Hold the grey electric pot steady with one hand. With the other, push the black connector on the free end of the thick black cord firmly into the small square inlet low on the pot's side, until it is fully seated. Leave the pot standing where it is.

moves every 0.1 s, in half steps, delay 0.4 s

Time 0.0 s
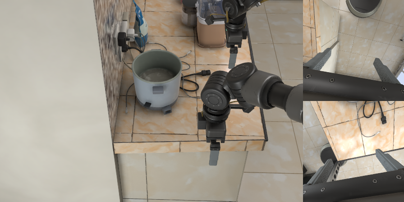C546 R558759549500600500503500600110e617672560 L532746439500600500497500400110e580659389

hold
R500500503500494500500 L500500503502498499500
R499500508500484503474 L499500506504494499472
R497500517500466503500 L498498514510488500500
R497502527499448506461 L496498522516480499460
R495502535497428507500 L495498531522474497460
R494504543497414509474 L492498537527468496460
R492504547500408510500 L493496542529464497460
R493504549502404510500 L493494542531462495500
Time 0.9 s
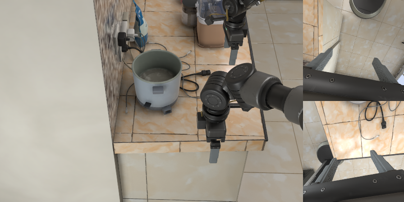C546 R557759552499600500487500599077e618672561 L531746441500600504503504400096e579659388

R493502549504402512500 L493494542533462492500
R494502548505404514500 L491494540534460489500
R493502549507404514500 L491494540534458486500
R493504549510404515500 L493494542533458484500
R493504549511404516500 L493494542533456484500
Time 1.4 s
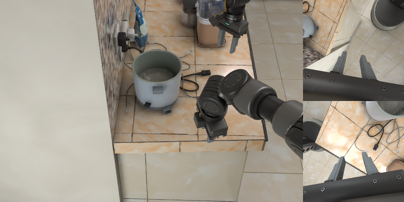C546 R555760563493600495423498563044e622675563 L530746450499596527531526409035e571663378

R494504551513404515500 L490494541533456482500
R494502551516404516500 L490492541535454480500
R494502551519404516500 L490492541536454478500
R493502549520404515500 L490492538536454475500
R493502549522404514500 L490492538538454474500
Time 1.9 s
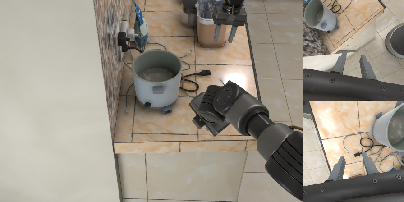C546 R553761575485599492402485486044e624675564 L527744461495585552565543437035e561670368

R494502551524404513500 L490492538538454474500
R494504551525406514500 L487492538537452472500
R493502549525412514500 L487492538537452469500e478540500
R495502542522420511500 L487490538539452468500e480538506
R497502534518438509500 L490492534537454469500
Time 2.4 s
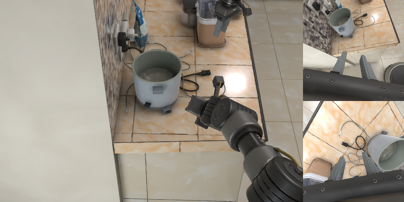C546 R551761587479598493447483417044e623674563 L525742471485567572590539482035e553681361

R496502522512458506500 L489494530534460472500
R498502511507478503500 L493494522527470479500
R500500503504490502500 L496496515517478486500
L497498507510488493500
R502498499
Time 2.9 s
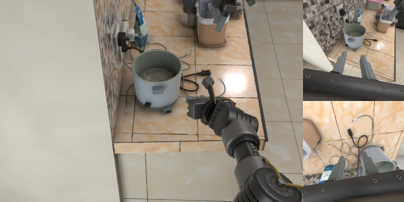C546 R550762598473596495511498401044e620674562 L521740480469549582595513529035e547691362

hold
hold
hold
hold
R502506499e495504496 L500506500e501504502
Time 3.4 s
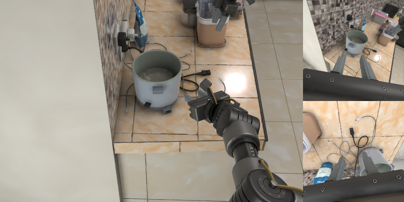C546 R550762599473596495519500402044e620674562 L520740483462542582591500542035e545696364

R502516499e495514496 L500516500e501514502
R500530500e498530497 L500530500e501528502
R500540500e500542500 L500540500e500540500
R500552500e498548501 L500552500e498550501
R500556500e498552504 L500556500e497554500
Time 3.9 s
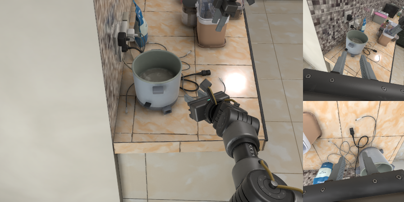C546 R550763599473596495518500402044e619674562 L520741483462542582591500542035e545696364

R500554500e498552504 L502556499e497554500
R499548498e498548501 L502550499e500550500
R499546498e500546500 L502546499e500546500
R502542499e500544500 L499542498e500544500
R500542500e500544500 L499542498e500544500
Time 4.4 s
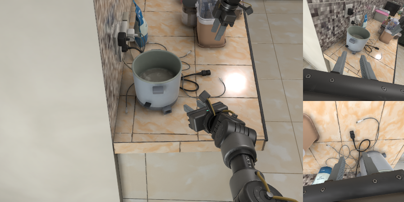C546 R550775599473596495518500402044e619684562 L520752483462542582591500542035e545706364

R500544500e500546500 L500544500e500546500
R500546500e498548501 L500546500e500546500
R500546500e500546500 L500546500e500546500
R502544499e500546500 L500544500e500544500
R502542499e500544500 L502542499e500544500
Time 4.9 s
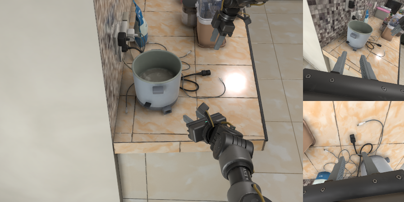C546 R550786599473596495518500402044e619696562 L520764483462542582591500542035e545718364

R500542500e500544500 L502542499e500544500
R500542500e499544498 L502542499e500544500
R500546500e500546500 L500546500e500546500
R499544498e500546500 L500544500e500544500
R500538497e500542497 L499538498e503540500
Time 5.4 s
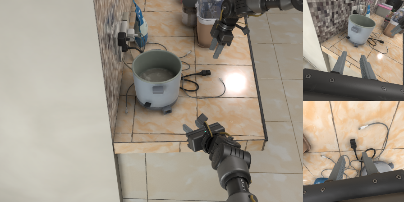C546 R550798599473596495518500402044e619707562 L520775483462542582591500542035e545729364

R502524499e501534494 L499526498e504530499
R502510499 L499512498
R500502500
L502500499
hold
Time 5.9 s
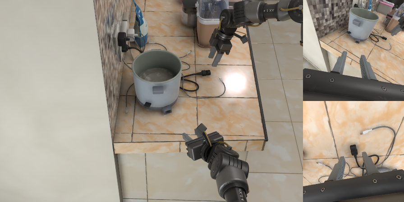C546 R550808599473596495518500402044e619718562 L520786483462542582591500542035e545740364

hold
hold
R499504498
R499510498500500500495
R496522498
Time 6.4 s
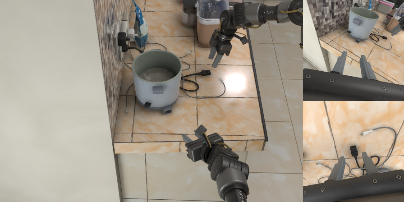C546 R550809599473596495518500402044e619720562 L520786483462542582591500542035e546742364

R493532497499502498490
R491538497
R491540497500502500500
R491538497
R493534497500500500496
R496526498
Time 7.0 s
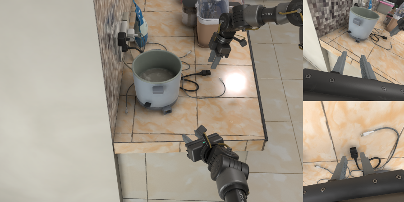C546 R549813599473596495518500402034e618722563 L520786483462542582591500542035e546742364

R497518500
R499512498
R500506500
hold
R500500500
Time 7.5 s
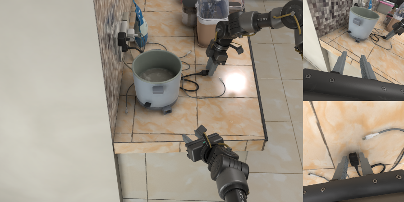C546 R547821598473596495517499401030e615727565 L520786483462542582591500542035e546742364

hold
hold
R500500500500500500470
hold
hold
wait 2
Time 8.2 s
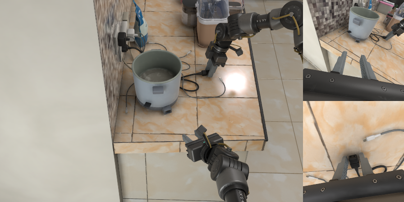C546 R547823598473596495517500401030e615728566 L520786483462542582591500542035e546742364

hold
R500492500
R500482497500502500500
R501460494498506501500
R504440488494514502500
R507414478485528503500
R512398468476542504500
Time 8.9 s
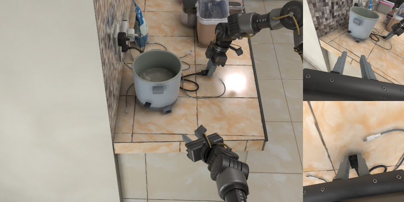C546 R547822598473596495517499401020e615728566 L520786483462542582591500542035e546742364

R515384458469556505500
R515382448465568505500
R509396440465574502500
R501418436467576498500
R492444432473578492500
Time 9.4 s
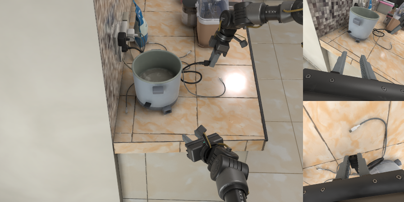C546 R548804593470595490495488401020e622721563 L520787483462542582591500542035e546742364

R486464427476580487500
R481478423479582483500
R481484423479582483500
R480486422477582482500
R481486423479580483500
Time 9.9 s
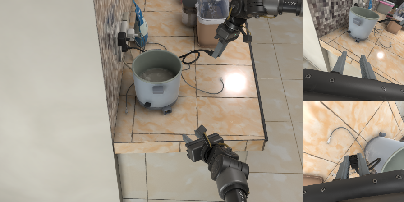C546 R549783578463592488437466430020e636715560 L520786483462542582591500542035e546742364

R476488427475580486500
R470492433474578487500
R462496441469578490500
R456500450467578494500
R450504457466578497500
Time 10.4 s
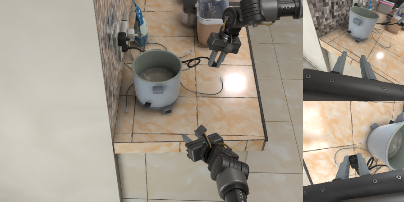C546 R545779559472596494404471494020e630711555 L520786483462542582591500542035e546742364

R445504460466578500500
R445504460466580500500 L501498502
R445504460464580498500 L500498503501498502500
R445504463466578497500 L498498511501496504500
R444506466468576493500 L497496519501494509500
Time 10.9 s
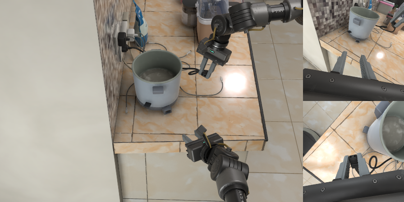C546 R534779546472595487422486561020e620713555 L520786483462542582591500542035e546742364

R446506467472574488500 L495494531504492512500
R448508471474570484500 L493492539504490517497
R448508471476570483500 L492490545504490519500
R449508472476568480500 L490488546505488521500
R450508474476568480500e426516471 L492488547506488523500
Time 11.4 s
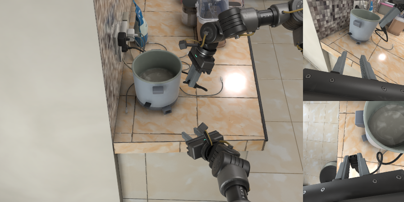C546 R521781537465592482477510597020e610718557 L520786486458540581589504545035e546742367

R449508472476566480500e422530476 L492490547506486523500
R456508475477560482500e430530476 L489490547506486520500
R462506477480552482500 L490490546506488520500
R473504482486538488500 L493488546505488521500
R482502488490524492500 L494486543505488521500
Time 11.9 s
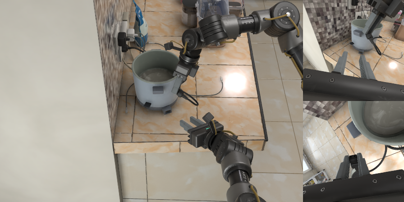C546 R508783530470594483537528589020e594719549 L517783497444529578583517553032e548742380

R493500493495512496500 L494488541504488519500
R498498497497506500500 L494490536504490517500e516520547
L497492527504492512500e507526531
L498496514503496508500e501522516
L499498506
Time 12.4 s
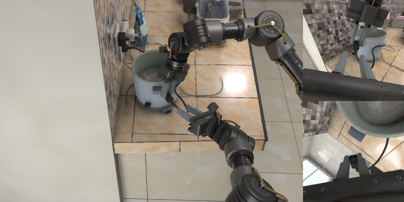C546 R500784526475595481567532567020e582724543 L514781508433515572573528562032e552745395

hold
hold
hold
L497502500
L492504503500500500496
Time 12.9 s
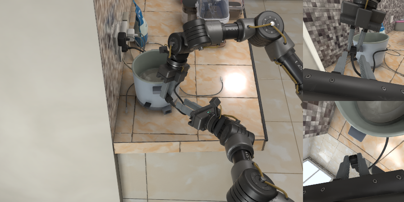C546 R500784525475595481568532566020e581724543 L513780513429508569568532566032e554749403

L486510507e494522509
L480514514500498500494e493536507
L475520517e494542512
L471520518e495544513
L477516516e493546507
L484512511e491546501
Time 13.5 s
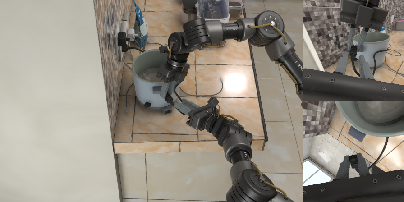C546 R500784525474595481568532566020e581724543 L512781515428508569568532566026e554751403

L489508505e493534500
L493504500e494522499
hold
hold
hold
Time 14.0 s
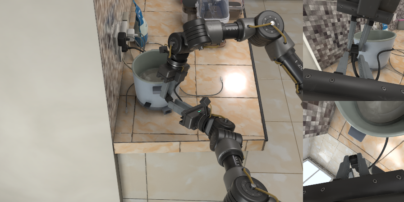C546 R500784525474595481568532566020e581724543 L506785519428509569567532567026e553762406

L500498500502500499475
hold
hold
hold
hold
hold
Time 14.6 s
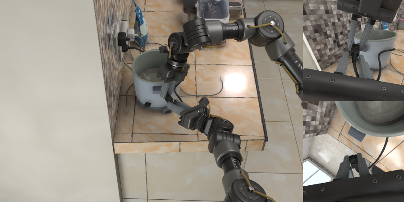C546 R500784525475595481568532566020e581724543 L505786519428508569567532567023e552765405

hold
R502500499500500500507
hold
R502500499500500500516
R503494500
R502486503500500500503
R504476512501496502500
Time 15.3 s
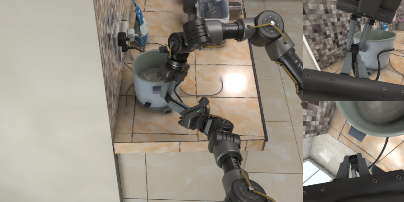C546 R500784525474595481568532566021e581724543 L506786519428508569568531567010e552765405

R502470523505490507500
R494470543509480513500
R484478565514470520500
R473488584517458527500
R466496594520452532500
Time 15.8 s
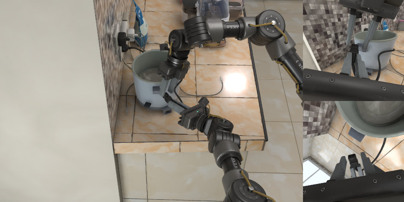C546 R500781527474595480567532567038e582723543 L505786519428508569567531567010e552765405

R464502598522450536500
R464502598525448536500
R464502598524448534500 L500500497
R462500600522448536503
R462500600522448536500
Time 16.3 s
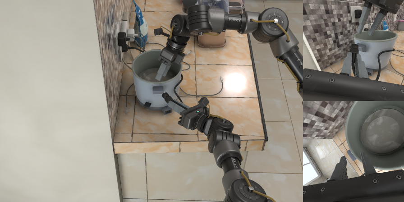C546 R494777546460590482534533588038e586723546 L505786519428508569567531567010e552765405

R463502597522450536500
R467502589521454534500
R472500575518460529500
R479498554513472522500
R487500531509482513500
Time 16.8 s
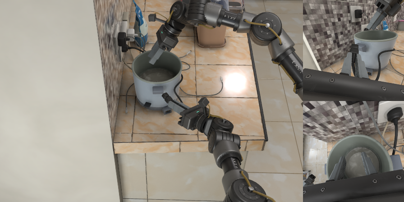C546 R485778570444579476483518597041e585731552 L505786519428508569567531567010e552765405

R495500513505490507500
hold
hold
hold
hold
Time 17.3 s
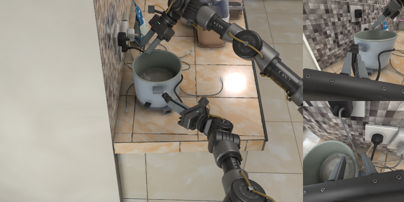C546 R480778585437571469456501590041e573748552 L505786519428508569567531567010e552765405

hold
R499496496
hold
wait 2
R503500500500502500500e514488510
R506502501500502500490e525480514
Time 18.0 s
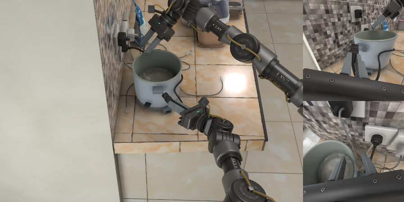C546 R480778585437571468455500589041e571751551 L505786519428508569567531567010e552765405

R512506504500504500500
R518510505500504500480
R521514505500506500500
R518518505500506500500
R511522502
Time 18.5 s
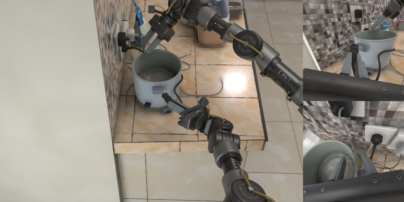C546 R480778585437571469456500590037e574749553 L505786519428508569567531567010e552765405

R504526499500502500497
R494524495
R488522494
R488520494
R489518495
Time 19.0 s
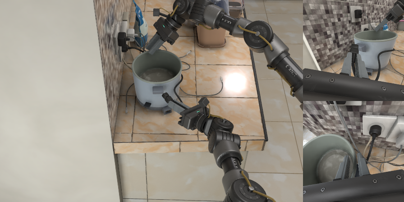C546 R484783586436571471460500592017e583744558 L505786519428508569567531567010e552765405

R492512496
R495506496
hold
hold
R500498500500500500483
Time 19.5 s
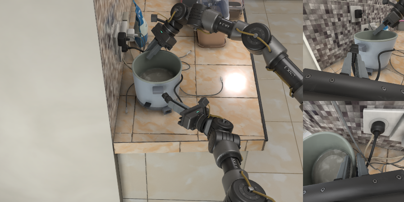C546 R481789585435571472460500592018e582746559 L505786519428508569567531567010e552765405

hold
hold
hold
hold
R502498499
hold
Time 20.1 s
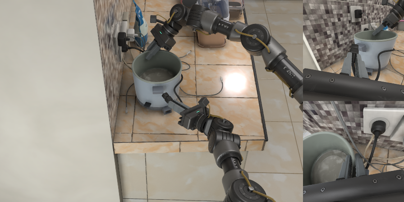C546 R481789585436571471460501592011e581747558 L505786519428508569567531567010e552765405

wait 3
R503498498 L503506498499502498500
R504498495 L505514497498506494500
R505498489 L507528493496510488500
R506498484 L510542490496514481500
R505500479 L512556489494518475500
R508500473 L515562490494520470500
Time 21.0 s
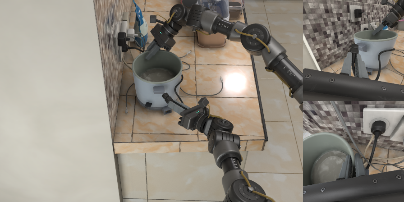C546 R481789585435571472461501592010e581747558 L505787519429509569568531566010e552765405

R508502470 L518568487493522469500
R509500472 L518568487494522467500
R509500474 L516566489494522470500
R509500474 L515562490495520472500
R509500474 L511556492495514479500
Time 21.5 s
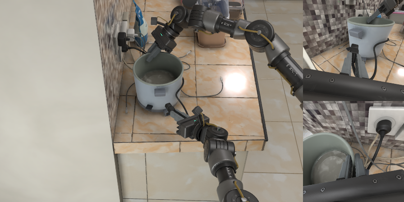C546 R482789581435571472461501592011e584744560 L508799517441524577581518556010e548770400

R511500473 L508550494497510485500
R510500476 L506542498497506492500
R506500481 L502534499
R505500487 L500522500
R505500489 L502514499
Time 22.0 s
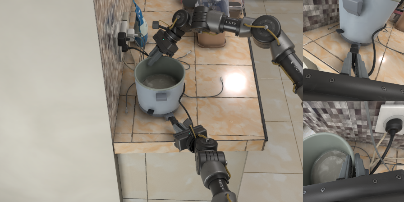C546 R483789575435571472461501592010e589741561 L511814516460538583590501543010e546777395

hold
hold
hold
L500500507
L499502516500498500500
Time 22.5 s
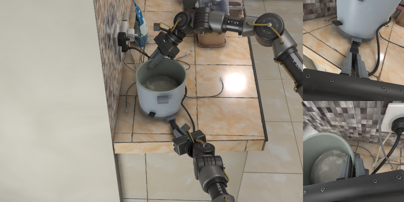C546 R484789572435571472460501592010e591739562 L512821516463540584591499541010e546782396

L500502517
L500500510
L496500505
L497500502
L498498501
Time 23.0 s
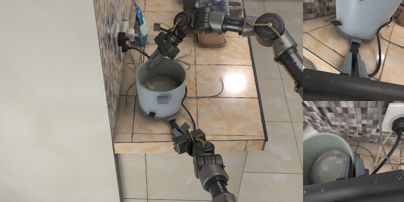C546 R484789572435571471460501592010e591739562 L511822518462540583591499542010e547782398

R502502496 L497496502
L498498504
L499500506
L500498507
L500496507
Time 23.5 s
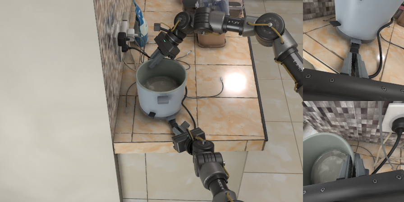C546 R484789572435571472461501592010e591739562 L511822519462540583591499542010e548783400

L500498507
L499500508
L499500508
L497498509
L496498512
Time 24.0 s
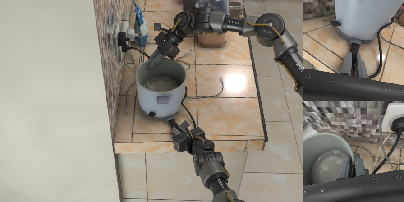C546 R484789572435571472461500592010e592739562 L511822519461541583591499543010e548783400

L495498513
L496498512
hold
hold
L500498507
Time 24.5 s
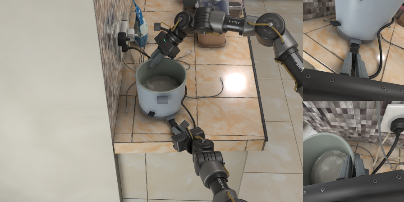C546 R484788573435571473461500592010e592739562 L510822520461541583591499543011e549783401

L501498504
R501508492 L503498500
R501508492 L505498494
L504498492
L503498491
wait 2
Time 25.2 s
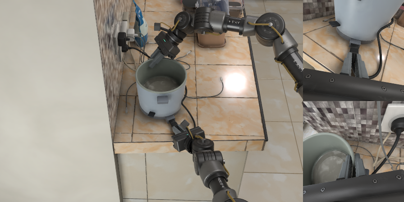C546 R484789572435571472461501592010e592739562 L511821520462540583591499542011e549783401

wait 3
L502500499
L500500500
hold
L500498500
L500498500
L501500502
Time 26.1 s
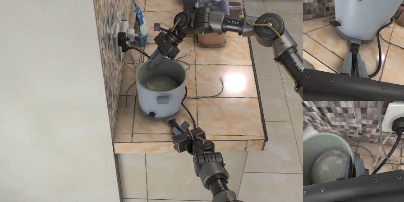C546 R484789572435571471460501592010e591739562 L511821519462540583591499542011e548783399

L500500503
L500498503
L498498504
L497498507
hold
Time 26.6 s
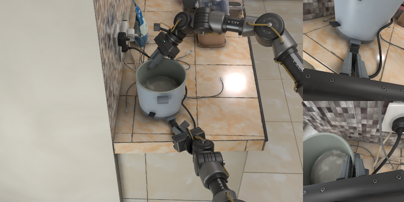C546 R484789572435571472461501592010e591739562 L511822520462540583591499542011e548783400

hold
R502504496
hold
hold
R502506496 L497498507
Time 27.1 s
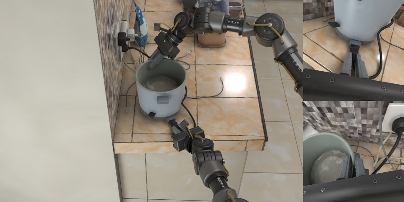C546 R484789572435571472460501592010e591739562 L510821521462540583591499542011e549783401

R502508496 L495498511
R504510492 L495498513
R505510489 L495500513
R506512481 L495500513
R509514474 L495500513
R511514470
R512516465 L497498509
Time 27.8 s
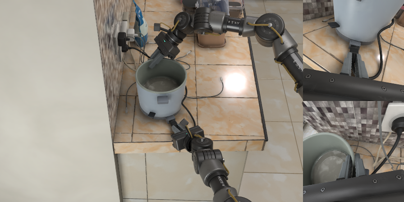C546 R484789572435571472461500592010e591739562 L510821521462541583591499542011e550783403

R510522469
R508526473498496494500 L495498513
hold
R504530478
R499528488 L496500512
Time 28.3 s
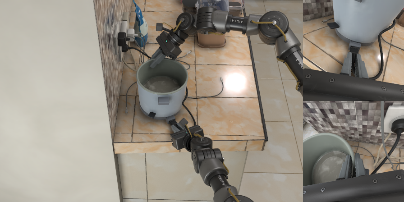C546 R486787571433569474462498592010e595738563 L510821522462541583591499542011e550783403

R494528499 L497500509
R493524505 L498500504
R495520506 L502498499
hold
hold
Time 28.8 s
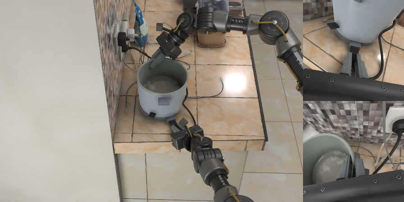C546 R485787571433570473462499592010e594738563 L510821522462541583591499542010e550783404

hold
R501508494 L498498504
R505510489 L496498508
R507510483 L495498511
R511512473
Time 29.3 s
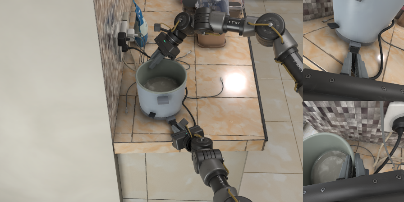C546 R484789572435571472461501592011e592739562 L510822522462540583591499542010e550783403

R510514469 L494500512
R510520466 L495500513
hold
hold
R507532475
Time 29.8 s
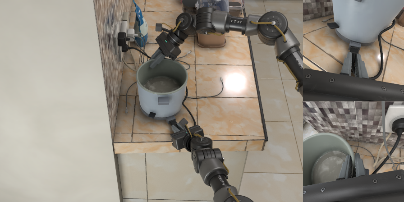C546 R485788571433570474462499592011e594738563 L510821522462541583591499542010e550783403

hold
hold
hold
R499532488
R494530502
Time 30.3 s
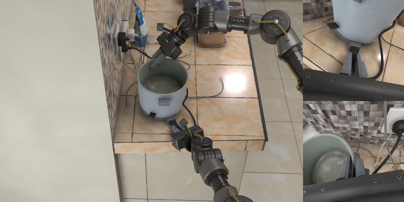C546 R486786570432569474463498593010e595738563 L510821522462541583591500542010e550783403

R492528506 L496500508
R493522507 L500500503
R497514502 L502500496
L503498491
L505498489
R500506500
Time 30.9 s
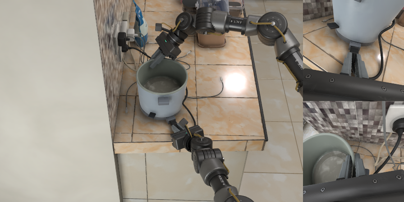C546 R485788571434570473461500592011e593739563 L510821522462541583591499542010e550783404

L501500494
hold
hold
hold
L501500494500500500510
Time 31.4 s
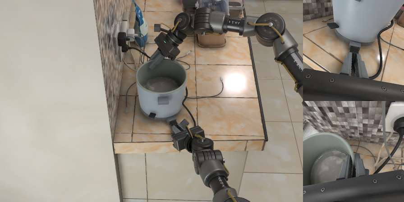C546 R484789571435571472460501592011e592739562 L510821521462540583591499542010e549783402

hold
R500504500 L499500496500500500513
L499498498
R499502498 L500498500500500500508
R498502501500500500500 L503490493
R496500505 L504484488
R496500512 L507470478
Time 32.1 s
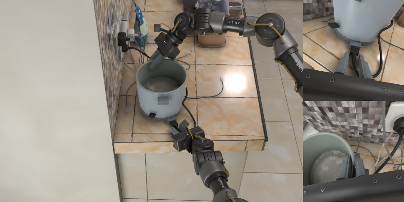C546 R484789571435571472460501592011e592739562 L510821520462540583591499542024e549783401

R494500519 L515462473
R494500526 L518450463
R493500529 L521446456
R492500530 L518448456
R492498530 L517456461
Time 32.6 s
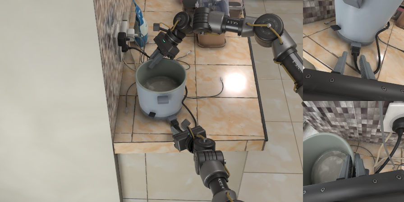C546 R484789573436571471460501592010e591740562 L512817518462540583591499542032e547780398

R492498530 L512468472
R492498530 L509480482
R492498527 L506490491
R493498525
R495498518
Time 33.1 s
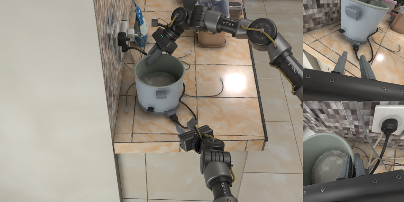C546 R482789580436571471460502592010e586743560 L516805508462540583591499542032e543772387

R498498511504502502510
R499498506
hold
R502498499
R503496498
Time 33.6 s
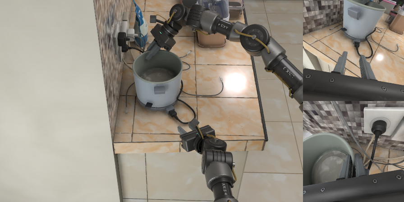C546 R481789585436571471460502592010e580748558 L517803506462540583591499542032e543770385

R508488501
R512480504
R522466507
R528452509
R536440514
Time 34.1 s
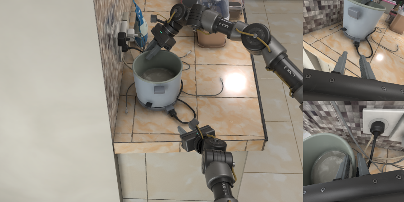C546 R481788585435571472461500592020e581747559 L517803506462540583591499542032e543770385

R540434516
R540434516
R536442514
R526456509
R516472506
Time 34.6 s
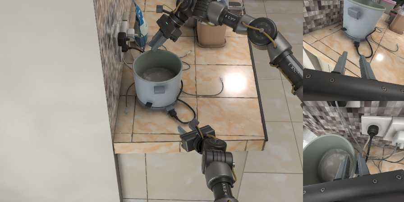C546 R487778588435571472461500592020e586741559 L517803506462540583591499542032e543770385

R508486504
hold
L500498500
hold
R500500497
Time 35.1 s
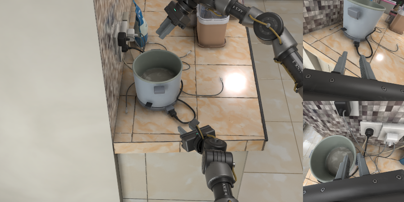C546 R494767591435571472461500592020e590735559 L517803506462540583591499542032e543770385

hold
hold
hold
hold
hold
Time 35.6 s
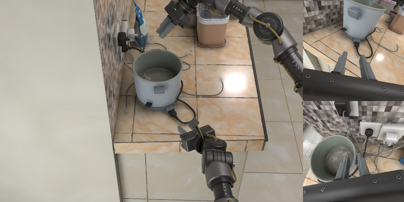C546 R494766591435571472461500592020e590735558 L517803506462540583591499542032e543770385

hold
hold
hold
hold
hold
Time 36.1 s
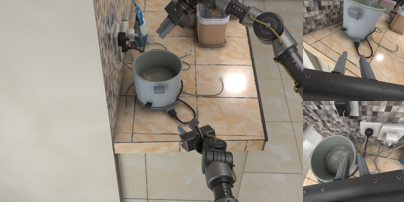C546 R494766591435571472461500592020e590735559 L517803506462540583591499542032e543770385

hold
hold
hold
hold
hold
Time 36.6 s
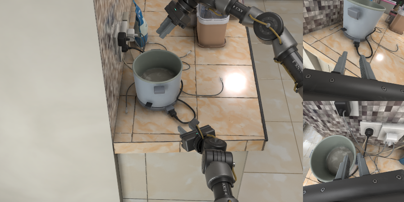C546 R494766591435571472461500592020e590735559 L517803506462540583591499542032e543770385

done
